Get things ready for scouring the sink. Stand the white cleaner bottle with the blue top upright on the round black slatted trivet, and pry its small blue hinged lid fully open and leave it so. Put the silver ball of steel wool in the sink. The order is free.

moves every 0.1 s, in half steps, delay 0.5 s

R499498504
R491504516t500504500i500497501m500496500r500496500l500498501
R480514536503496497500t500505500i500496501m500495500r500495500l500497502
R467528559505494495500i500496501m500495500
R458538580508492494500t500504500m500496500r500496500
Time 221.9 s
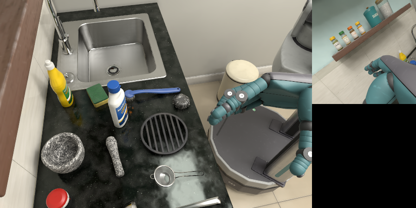C553 R534562283439529426422496563093t515490622i521603619m504605623r487605619l472601598e597561325

R448548594510492492500l500498501
R441552604512492493500
R440554608512490493500i500499501
R439556610511490491500t500501500i500497501m500499500l500499501
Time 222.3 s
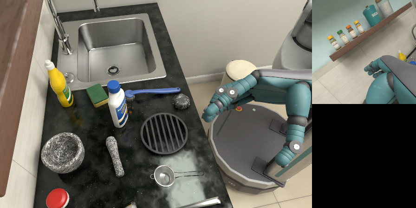C553 R530565289441531425421496561090t515495622i521599620m504600623r488601620l472599600e593563332

R440554608511492491500i500498501
R440554606512492493500
R440556608512490493500
R440556608513490491500
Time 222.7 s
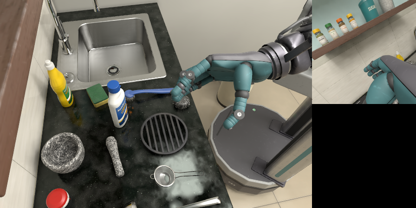C553 R518577310448540424416495554086t515497622i521599620m504598623r488598620l472597601e583569352

R437556609513490491500
R438556607513492491500
R440554608512492493500l500501500
R440556608512490493500
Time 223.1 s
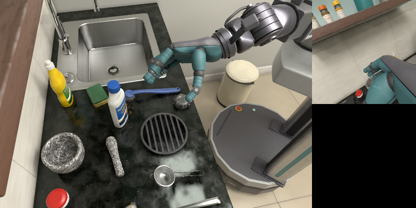C553 R505589332456549424412495548084t515498622i521597621m504597623r488598620l472596601e571576373

R438556605512490493500
R438558607513490491500
R440564600513492491500
R442576592512492493500
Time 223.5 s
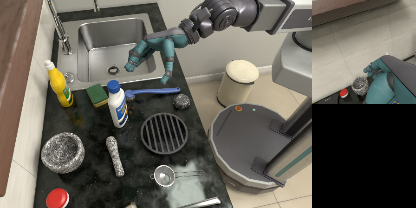C553 R492602354465558426409497541084t515498622i521597621m504597623r488598620l472596601e558582392

R448588569510492494500
R460596541507494496500
R473590515505498497500
R484572498
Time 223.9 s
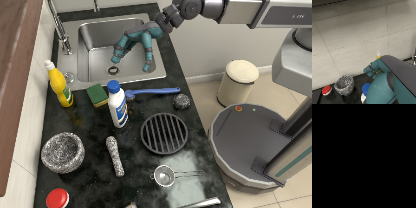C553 R479615376474566429406499534084t515498622i521597621m504597623r488598620l472597601e543589410

R494544492
R499520496
hold
hold
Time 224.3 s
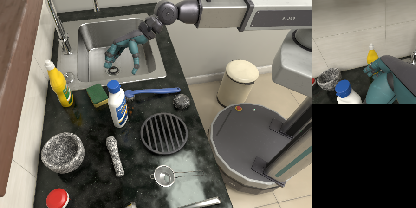C553 R470634385479570432404500529084t515498622i521597621m504597623r488598620l472597601e532603418

hold
hold
R499498504
hold
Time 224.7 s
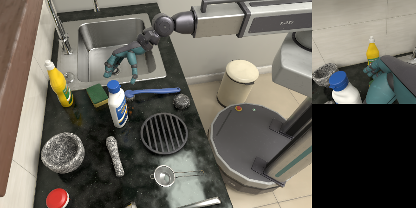C553 R470640384479571432405500530084t515498622i521597621m504597623r488598620l472597601e532608417

hold
R499502502r500501500
R499514489t500504500i500496501m500496500r500497500l500497501
R496528476500498500500t500505500i500495501m500495500r500496500l500496502
R492538467i500495501m500495500l500498501
R492540467t500504500i500496501m500495500r500496500
R494540467t500503500i500496501m500495500r500496500l501497501
R494540467500498500500t500503500i500493501m500495500r500496500
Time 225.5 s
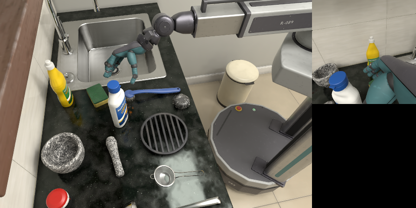C553 R469641384479571432405500530084t515498622i521597621m504597623r488598620l472597601e531609416

R495532474t500503500m500495500r500496500
R496522484t500503500m500495500r500496500
R498510493t500503500i500498500m500495500r500496500
Rt500503500m500495500r500496500
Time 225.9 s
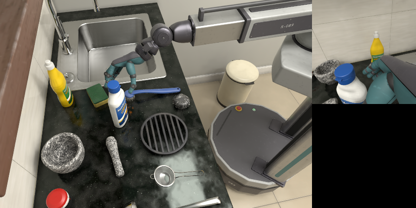C553 R468649376480571432404500529072t515504622i521590623m504591623r488593620l472594602e530616410

Rt500503500m500495500r500496500
Rt500503500i500498500m500495500r500496500l499504499
Rt500503500m500495500r500496500
Rt500504500m500495500r500496500l500503499
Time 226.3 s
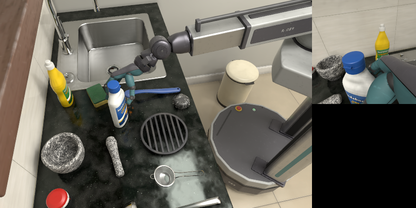C553 R467655371480571432404500528062t515507622i521584623m504584623r488588620l473590604e528620406

Ri500499500m500500499r500495500
Rt500503500m500501500r500495500
Rt500503500r500495500
Ri500499500r500494500
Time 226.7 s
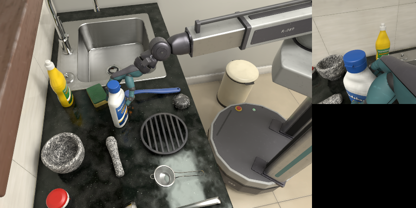C553 R467655371480571432404500528054t515511622i521582623m504579623r488583620l472593603e528620406

Rt500502500r500494500
Rt500502500r500499500
Ri500499500
hold
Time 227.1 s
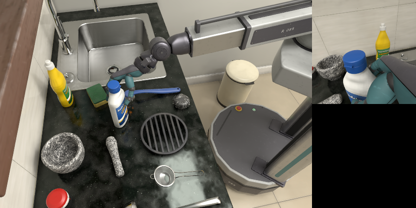C553 R467655371480571432404500528050t515515622i521581623m504578623r488577620l472594602e528620406

Rt500501500
hold
Rt500502500
Ri500504500
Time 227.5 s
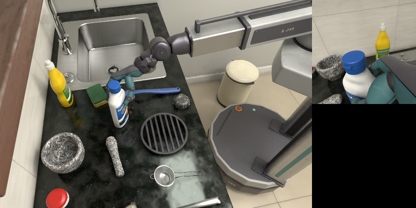C553 R467655371480571432404500528047t515517622i521580623m504578623r488574620l472594602e528620406

hold
Rt500505499i500499500m500497500r500501500
Rt501521494i500488499m500492498l500499500
Rt503535486i499479498m500488497l500498501
Rt504536484i499480497m500486496r500496499l500499500
Rt504537483i499478496m500483495r500491498l500501500
Rt504536484m501482495l500501500
Rl500502499
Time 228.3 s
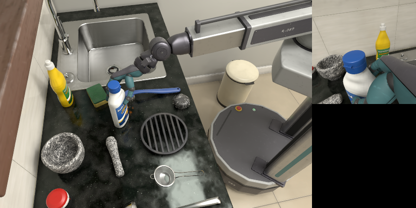C553 R467655371480571432404500528042t516521622i521579623m504577623r488576620l472594602e529620406

Rt503537483l500499500
R499496502
R499478502
R504454501500502500500t502538482l500503499
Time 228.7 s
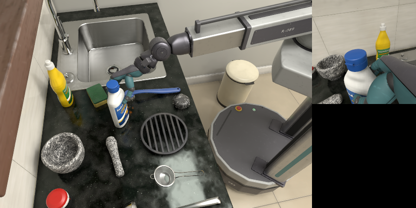C553 R467655371480571432404500528039t516523621i520577623m504576623r487574619l472594602e529620406

R522438494500516500500
R547436486500530500500
R566452479500542500500i501479496r501494499l500499500
R573476474500548500500
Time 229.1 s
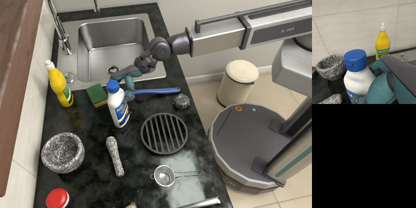C553 R467654371480571432404500528039t516523622i520577623m504576623r487573619l472593602e529619406

R572492472500550500500
R572496470500550500500l500503499
R572496470499550502500l500504498
R574494470499550502500
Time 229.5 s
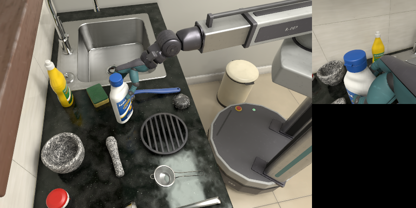C553 R475643368468571438411500546039t516522622i520577623m504576623r487573619l472596602e541610398

R572494470500550500500l500499500
R570496471500550500500
R566502472500546500500l500499500
R558506476500540500500l500503499
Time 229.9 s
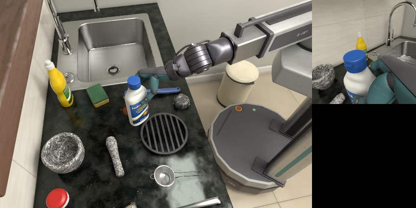C553 R490642362448571453433500574039t515522622i521576623m504576623r487574619l472597601e558609380

R537514485500526500500
R520522495500514500500
R508516500
R503504503501502498500l500498501
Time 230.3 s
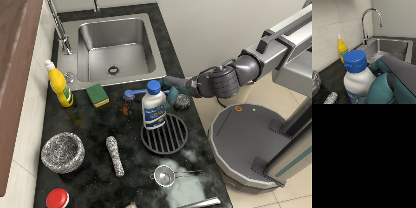C553 R504643356434571474463500593039t515522622i521576623m504576623r487574619l472596601e569609361

hold
hold
R499496502
R499500502
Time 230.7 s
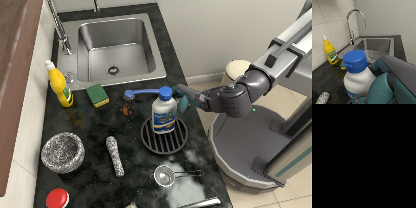C553 R510647354431571483476500597039t515522622i521576623m504576623r487574619l472600600e571613355

R501502502
R501504504
R501504504
R499506504
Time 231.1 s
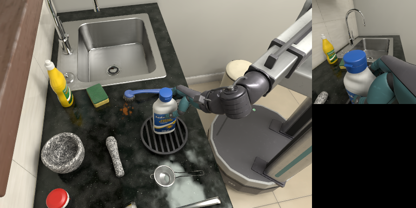C553 R510647354432571483476500597039t515522622i521576623m504576623r487574619l472598601e571613354

R501506502
R501504502
R501504502
R501506504
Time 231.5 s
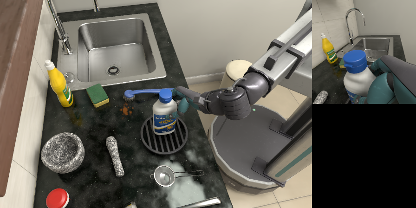C553 R510648354432571483476500597039t515522622i521576623m504576623r487574619l472598601e571614354

R501506504
R499496502
R499494502
hold
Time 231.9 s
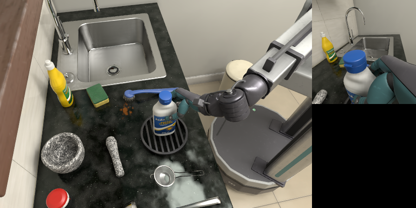C553 R510650354432571483476500597039t515522622i521576623m504576623r487574619l472598601e571616354

hold
hold
hold
R499500502t502530489i499485498m500488497r500495499
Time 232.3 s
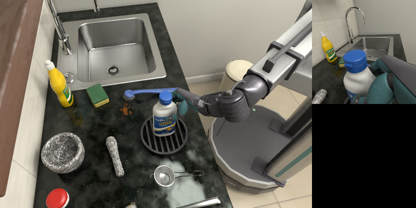C553 R510651354432571483476500597039t516522622i521576623m504576623r488574619l472598601e571616354

Rt500511497i500495499m500496499r500498500
Rt500499500i500501500m500501500r500501500
R499498504l500501500
Ri500501500m500501500r500501500
Rt500501500i500501500m500501500r500501500l500501499
Rt500499499i500503500m500503500r500503500
Rt500493499i500506500m500506500r500507500l500501499
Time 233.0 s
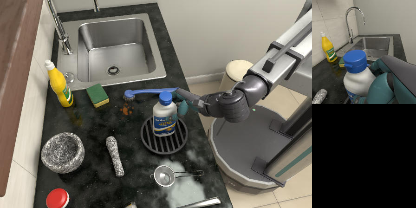C553 R510651354432571483476500597042t516520622i521577623m504577623r487574619l472598601e571616354

Rt500488500i500509500m500509500r500510500l500502499
Rt500488501i500511500m500510500r500511500l500502499
Rt500491501i500510499m500510500r500510500l500502499
Ri500505499m500506500
Ri500501500m500502500
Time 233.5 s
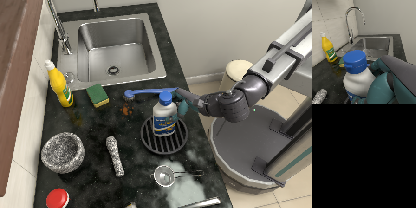C553 R510651354432571483476500597046t515518622i521580623m504579623r487577619l472599600e571616354

Ri500498501m500499500
R501496502
R507480504
R515458506
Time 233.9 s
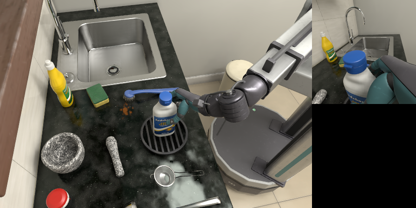C553 R510651354432571483476500597072t515505622i521592622m504591623r487590619l472601599e571616354

R523440508501500502500
R529428508503500503500
R529424506507500506500
R528428505511500507500
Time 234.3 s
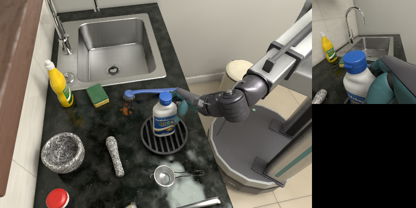C553 R510650354432571483476500597073t515504622i521591622m504591623r487591619l472601599e571615354

R523440506512500509500
R517452505512500509500
R509474505
hold
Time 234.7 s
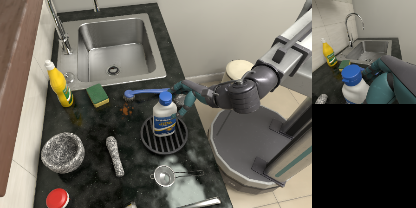C553 R515637355431571484476498597073t515504622i521591622m504591623r487591619l472601599e577604355

hold
hold
hold
hold
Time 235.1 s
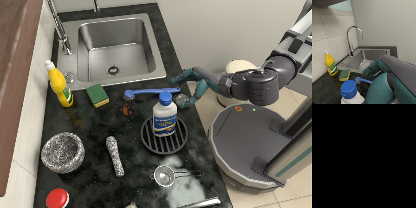C553 R520625356427567490476489596073t515504622i521591622m504591623r487591619l472601599e582599354

Rt499499500i499502500m500495499r500499500
Rt500495500i498506498m500481496r500488500l500494503
Rt500490500i496510497m501463487r501466491l502474507
Rt500488500i496510497m502457474r503448470l507445495
Rm502468474r504456461l509442475
Ri498503499r503476470l507461467
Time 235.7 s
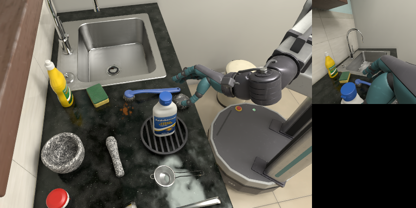C553 R520625356427567490476488596072t515504622i521591622m504590623r487591619l472601599e582599354

Rm501494492
Rm500496493r500499496l502496490
Rt500501500i500498501m500497494r500499497l502499496
R499500502502500501500t500505500i500495502
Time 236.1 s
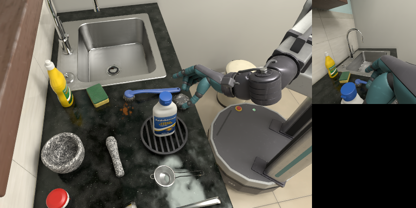C553 R520625356427567490476488596067t515492623i516602619m505544600r490539594l477548596e582599354

R499502502504500501500t500508499i500493502
R499502502503500503500t500510499i500491502
R499502504503498503500t500510500i500490502
R499502504503498503500t500510500
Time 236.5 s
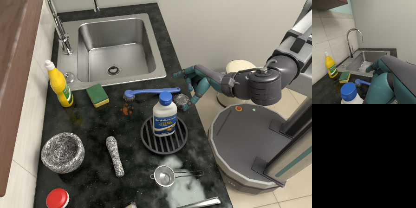C553 R520625356427567490476488596064t515490622i515603619m506537589r491532579l481533572e582599354

R499504504503500503500t500511500i500494501
R499504502504500501500i500494501
R499502502504500501500t500500501i500489501m500500499l501500499
R499502502503500503500t501509500i501479500m500499497r500499496l501499497
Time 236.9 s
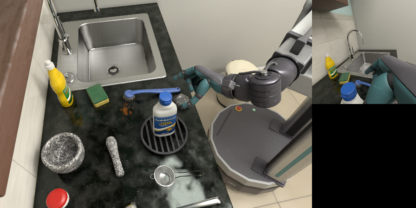C553 R520626356425566491476485596048t515501622i516592621m506536587r491531578l481533571e582601354

R499502504503500503500t500497500i499499500m500501500r500500499l501500500
R499502504503500503500t500500499m500501501r500500501
R499502504503500503500t499500500i499508500
R499504502504500501500t500501500i500504500
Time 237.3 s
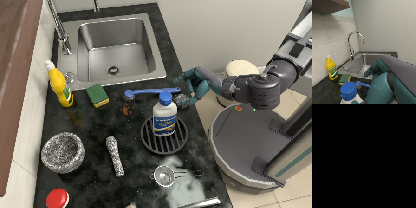C553 R520626356425565493476482595034t515511622i516583623m506536587r491531578l482533571e583603353

R499504502504500501500
R499502502503500503500
R499502504503500503500
hold
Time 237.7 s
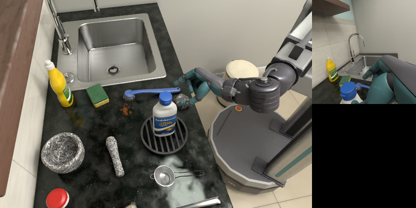C553 R520627356423564495476479595032t515512622i515581623m506537587r491531578l482532570e583605353

hold
hold
hold
R486502498500504500500
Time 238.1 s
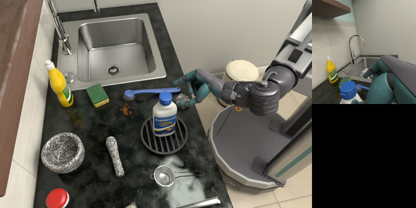C553 R520628356422563497477476594032t515512622i515583623m506537587r491531579l482532570e583606352

R471508494500506500500
R463510492500506500500
R467508493498506499500
R476504496
R485502500500502500500
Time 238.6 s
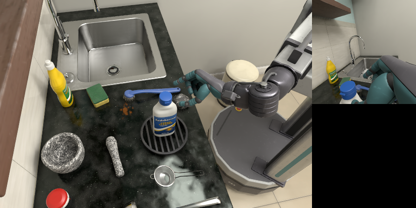C553 R519628356422562498478476594032t515512622i515583623m506537587r491531579l482532570e582607352

R489502501500502500500
R490502499
R492502500500502500500
hold
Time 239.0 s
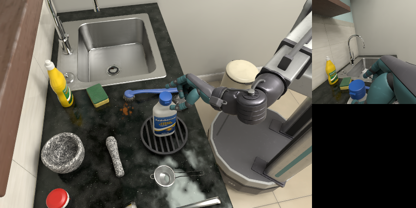C553 R512630354422563500482476595032t515512622i515583623m506537587r491531579l482532570e575608347

R499498504
hold
hold
hold
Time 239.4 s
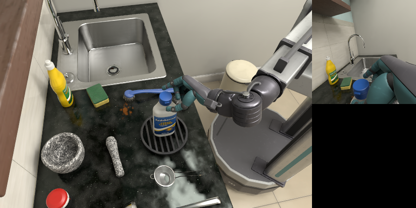C553 R510631353422563502483476596032t515512622i515583623m506537587r491531579l482532570e573609346

Rt500504500i500499500
Rt500505500i500497500
hold
Ri500497500
Ri500497500
Ri500497500
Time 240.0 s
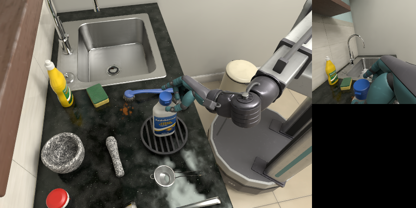C553 R510631354422563502483476596031t515513622i515582623m506537587r491531579l482532570e573609346

Rt500501500i500497500
Rt500502500i500502500
Rt500503500
Rt500504500
Rt500504500i500502500
Rt500504500
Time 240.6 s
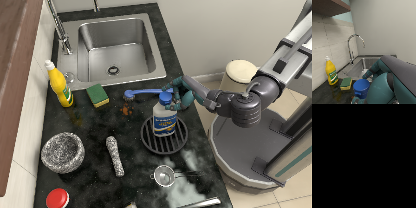C553 R510631354422563502483476596024t515518622i515578623m506537587r491531579l482532570e573609346

Rt500504500i500502500
Rt500502499i500498500m500499499r500500499
Rt500507498i500491500m500498497r500499497l501500498
Rt501513496i501484499m500498496r500499496l501499496
Rt501516495i501483498m500498496r500499496l502499496
Rt502517495m500498496r500499496l502499496
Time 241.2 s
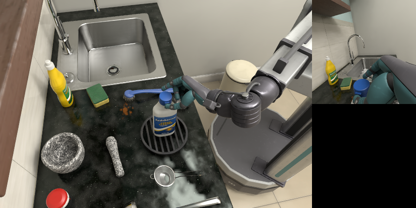C553 R510631353422563502483476596021t515523622i515581623m506537587r491531579l482532570e573609346

Rt503521494i502481497m500498496r500499496l502500496
Rt502518495i501484498m500499496r500499496l501499496
Rt502513497i501490499m500499496r500499496l501499496
Rt502510498i501492499m500499496r500499496l500499496
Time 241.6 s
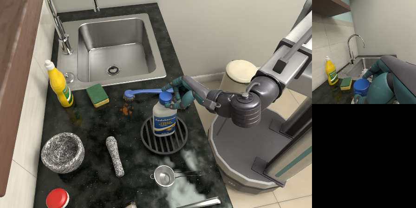C553 R510631354422563502483476596016t515525622i515576623m506535583r492530575l482531567e572609346

Rt502511498m500499496r500499496
Rm500499496r500499496l500501498
Rt501511498
R501498504m500500498r500500497
hold
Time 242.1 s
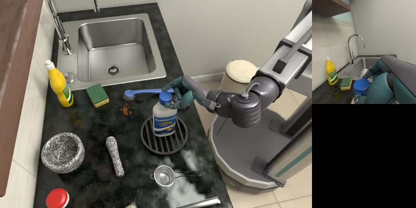C553 R510631354422563502483476596015t515525622i515577623m507533578r492529571l484530561e573609346

hold
hold
R499496504490500499500
R498496506480500497500
R500494508472500497500
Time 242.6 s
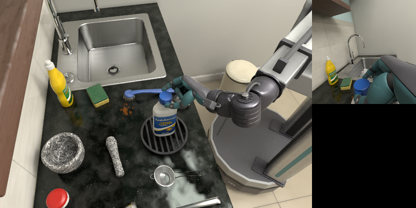C553 R510631354422563502483476596015t515525622i515577623m507532573r492528566l483531558e573609346

R500490508468500495500t504512497i501489500m500501498r500501498
R500488508464500494500t506514496i501487499l501500500
R500490508464500494500t504515496i501485499r500501498
R500494508478500496500t501514496i501486498r500500497
Rt502515495i502484498
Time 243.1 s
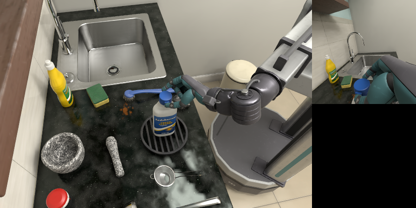C553 R510631354423564496483485597014t513526622i515576623m507532572r492528566l483531558e572605349

Rt501509496
Rt500506498i501493498m500500499
Rt499500502i500499500
Rt499498502i499501500
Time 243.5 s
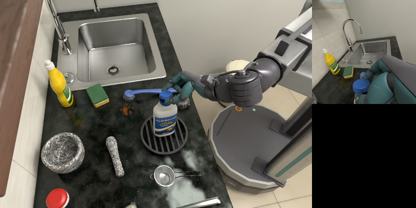C553 R510629355425564481483510598007t515531621i515572623m507533570r492529565l483531557e572599355

R499500504t499499501i499500500m500500501r499501499l500500501
Rt500502500i500498500
hold
R499500504
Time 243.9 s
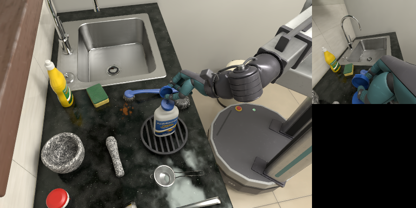C553 R510629354426564480483511598000t516541618i517561622m507533570r492528564l484531557e572599355

Rt500505499i500494499l501500501
Rt500506499
R499498504t500503499i501497499r500500499l500500501
R498494506t500500499i500501500r500500499l499500500
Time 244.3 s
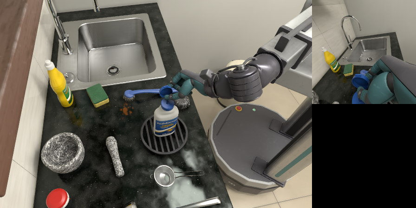C553 R510629355426564480483510598000t516540620i516562622m507533571r492529565l483531557e572599355

R497488510t500499499i500501500r500500499l500500499
R496480514t500498500i500501501r499500500l501500500
R497478518498500499500i500501500r500500501l501500500
R496480522t500498500i500502500
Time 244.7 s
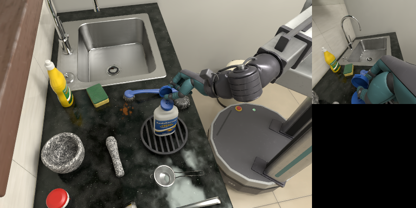C553 R510629355426564480483511598000t516541621i516562622m507533571r492529565l483531557e572599355

R495482526t500494500i499504500m500500501l500500501
R494488529t500488501i500507500m500501503r500501504l500499505
R495494532t500485501i500510500m500500508r499501506l500501509
R495498534t500485501i500511500m500500509l500501506
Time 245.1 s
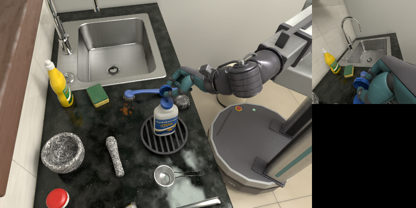C553 R509625357426564480483511598000t516539620i516564623m507533571r492529565l483531557e572596357

R495502534i499507500m500502509r500501503l500500505
R495506534i499503500m500502506r500501503l500501506
R495510534m500503505r500501503l500501506
R494512529m500501503r500501503l500502505
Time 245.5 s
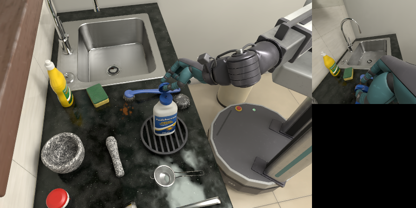C553 R508623362426564480483511598009t516528621i516571623m507533575r492530569l482530561e571594362

R495512526m499501503r500500502
R496510522r500500502
R498506516
hold
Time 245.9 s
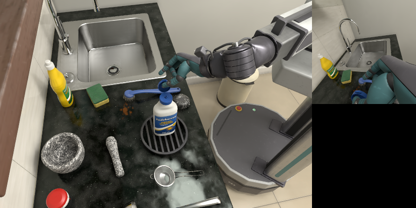C553 R507624369426564480483511598023t516518621i515578623m507535584r492531575l482531568e571595368

Rt499500501
R499500504
hold
hold
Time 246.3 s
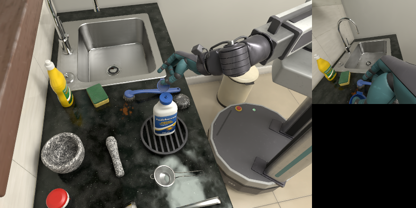C553 R507627373426564480483511598024t516518622i515578623m506536587r492531578l482532570e570597371

hold
hold
Rt498501500
hold
Rt498501499
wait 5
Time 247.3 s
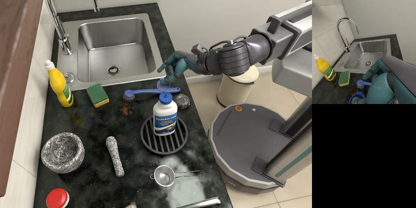C553 R507627373426564480483511598024t515518622i515578623m506536587r492531578l482532570e570597372

Rt498501500
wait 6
Rt498500500
hold
hold
hold
hold
hold
R502478494t498495500i500505500
R508456486t498490500i500509499
R537444487502502499500t500488500i500511499
R566448499504506495500t501488500i500511498
R585472529505512489500t502489500i501511498
R584508556508516486500t501491500i500509498
R565548565511518484500
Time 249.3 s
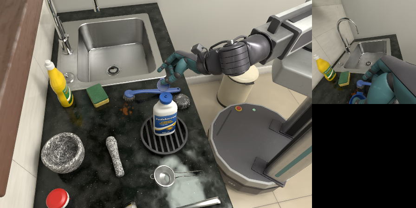C553 R507624372426564480483511598028t513515622i515580623m506536587r492532578l482532570e571593370

R541578561511518482500
R520604547509516484500
R507614529505512489500
R503620519504508493500
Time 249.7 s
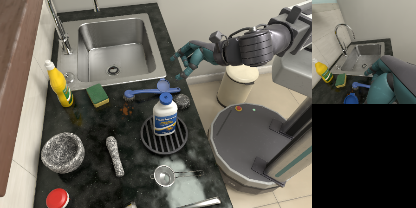C553 R521616374428568486489509599050t515500622i515594621m506536587r492532578l482532570e582588371

R505620518504506495500
R510614517502504494500
R512604518
R510582515501502496500
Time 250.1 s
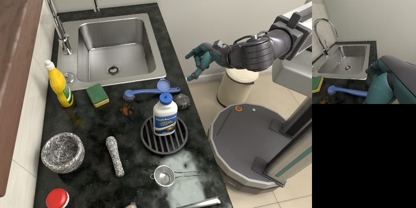C553 R529634385435576499501502600056t515497622i515598620m506536587r492532578l482532570e583603375

R507560512
R504530507
hold
hold
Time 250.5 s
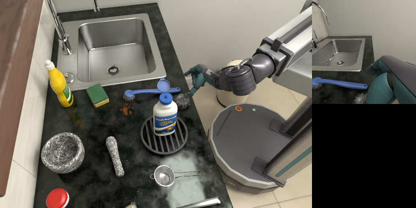C553 R531659389437578503505500600056t515497622i515598620m506536587r492532578l482532570e583622376

hold
hold
R499500502
hold
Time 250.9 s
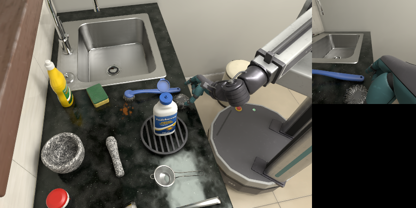C553 R532670391438578504506499600056t515497622i515598620m506536587r492532578l482532570e583628376

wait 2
R491522502t500503500i500497501
R483544502498500499500t500507500i500494502
R479554502t500510500i500491502
R479552502t500511500i500490502
R482542504t500510500i500489501
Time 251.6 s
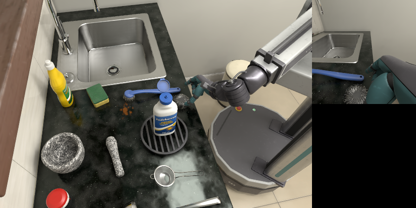C553 R532670390438579504506499600056t515497622i515598620m506536587r492532578l482532570e583628376

R489530503t500508500i500489501
R495516503t501506500i500489500
Rt500505500i499489500
Rt499506500i500489500
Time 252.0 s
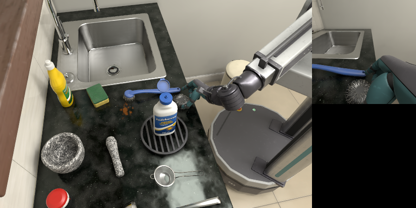C553 R529679390438579504506500600044t515504622i515591622m506536587r492532578l482532571e579637376

Rt499508500i500490500
R497502503500502500500t499510500i500494500
Rt498511500i500496500
Rt498511499
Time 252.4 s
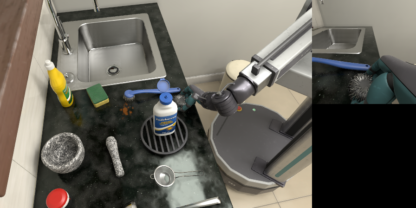C553 R527684390438579503506500600030t516512622i515579623m506536586r492532578l482532570e577640376

Rt498511499
Rt499504498i501490499m500501500
Rt499509497i502483497m501500497r500499497l501499498
Rt499515496i503478496m501498496r500499496l502499496
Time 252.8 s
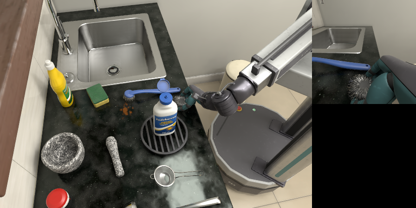C553 R527684390438579503506501600024t517515623i515573623m506536586r492532578l482532570e577640376

Rt499516496i502481496m500498496r500499496
Rm500498496r500499496l502500496
Rm500499496r500499496l502499496
Rt500513498i502488497m500499496r500499496l501499496
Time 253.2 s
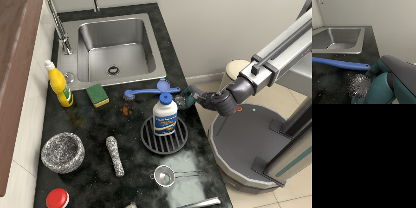C553 R526684390438579504506501600020t517518622i515571623m506536585r492531578l482532570e577640376

Rt499511499i501491498m500499496r500499496l501499496
Rt499509499i501493498m500499496r500499496l501500496
Rm500500496r500499496
R499496502t499506499i501496499m500501499r500500497l500501500
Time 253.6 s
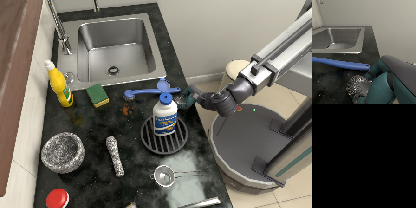C553 R526685390438579504506500600008t517523621i516559622m506533580r492530574l483531565e577640375

R499474502i501497499m500501503r499501499l500501503
R496448505t499505499i500497499m500501505r499501502l500501505
R488424520i500497499m500501506r500501503l500501505
R475416539t500505499i500497499m500501505r500501503l500500505
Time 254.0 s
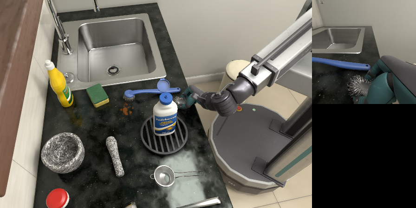C553 R526684390438579504506500600006t517524622i516557621m507532575r492529569l484530560e577640376

R455438573m500501504r500500502l500500505
R435468603500500500500m500501503r500500502
R427490615m500501503l500501503
R427498617501500498500i501496499r500500501
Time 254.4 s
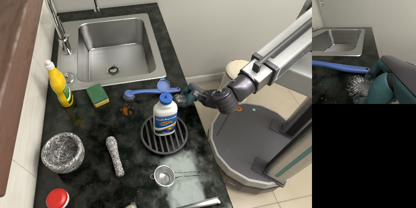C553 R526677391439579504506500600010t515521622i516560622m507533577r492530570l483531562e577632377

R424502618500500492500m500501502l500501502
R424502618499500487500
R422502620499500481500i500496499
R422502618500500477500
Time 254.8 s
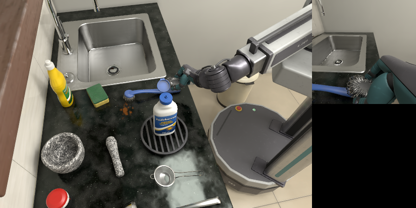C553 R517666404439579503506501600012t515520622i516561622m507534582r492530574l483531566e570625387

R422504618499498473500m500500501r500501500l500500501
R422506620500498471500
R420510619500500471500
R423520616500500471500
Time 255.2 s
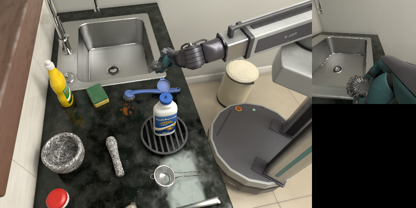C553 R500667431445584503506501600013t515520622i516561622m507535584r492530576l482532568e549623411

R427544607499500475500
R438572591498498479500
R456602563500498485500
R474622536500500492500
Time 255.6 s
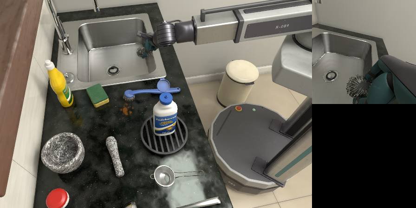C553 R484668455463593502505500600013t515520622i516562622m507535585r492531576l482532568e525620431

R488634515
R494634507
R498624501
R498610501500500500500
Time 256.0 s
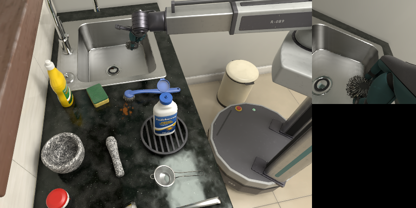C553 R470679475481598500504501600013t515520622i516562622m507535585r492531576l482532569e505630447

R498584501
R499562502
R499540502
R499524502
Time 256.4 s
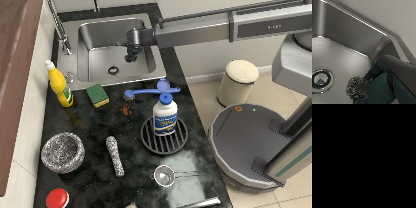C553 R467707478483599501504500600013t515520622i516562622m507535585r492531576l482532569e502655449

R499510502
hold
hold
Rt501506499i501496499r499500500
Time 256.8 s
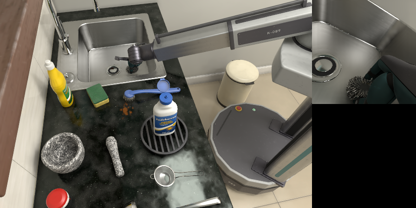C553 R467724478483599501504500600013t515520622i516562622m507535585r492531576l482532569e501668449

Rt500499501i500505501r499500501l501501501
Rt500488501i499521501m500501502l500501502
Rt500481500i499530499r500500501
Rt501483498i500527497
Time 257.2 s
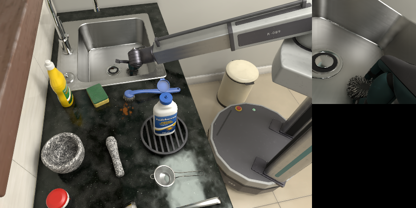C553 R466726478483599501504500600013t515520622i516562622m507535585r492531576l482532569e501669449

Rt500486497i500516497
Rt500495499i500505499
Rt500499500
Rt500502501
Ri500499500
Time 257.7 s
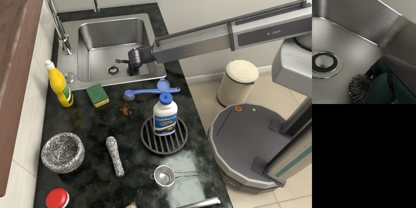C553 R466726478483599501504500600041t515506623i515587623m507536586r491531578l481532570e501669449

R500496500
R500474500
R501446502
R501418502
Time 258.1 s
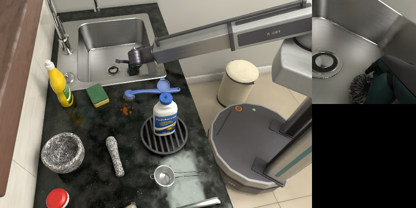C553 R466726478483599501504500600053t515498622i515596621m507536587r491531578l481532570e501669449

R501398502
R502382501
R504378501
R506374502
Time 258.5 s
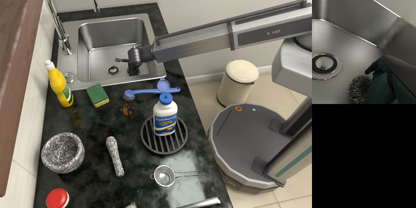C553 R466720478483599501504500600052t515499622i515595621m507536587r491531578l481532570e501664449

R508376502
R508382502
R508388502
R506410502
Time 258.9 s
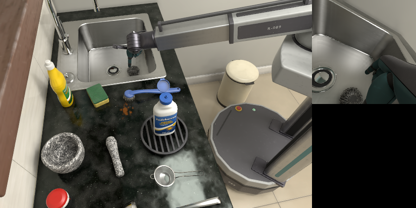C553 R467697478483599501504500600052t515499622i515595621m507536587r491531578l481532570e502643449

R504432501
R501464502
R499488502
hold
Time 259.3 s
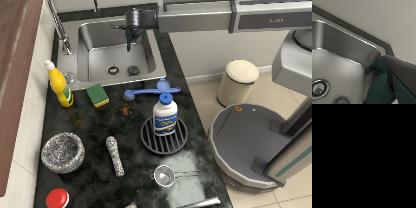C553 R469671478483599501504500600052t515499622i515595621m507536587r491531578l481532570e504621449

hold
hold
hold
hold
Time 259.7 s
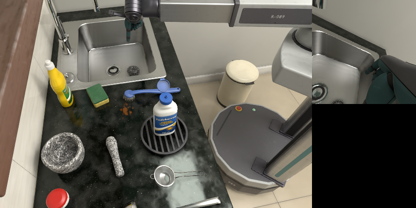C553 R469662478483599501504500600052t515499622i515595621m507536587r491531578l481532570e505613449

hold
hold
hold
hold
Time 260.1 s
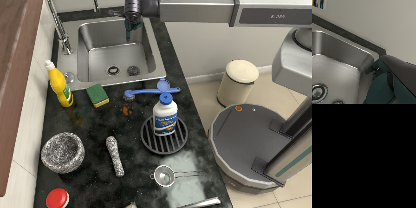C553 R469662478483599501504500600052t515499622i515595621m507536587r491531578l481532570e505613449

hold
hold
hold
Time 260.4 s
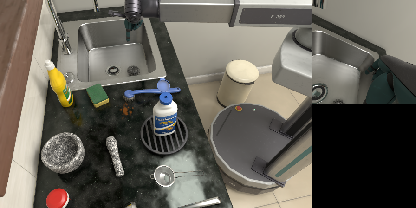C553 R469662478483599501504500600052t515499622i515595621m507536587r491531578l481532570e505613449

hold
hold
hold
hold
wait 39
done
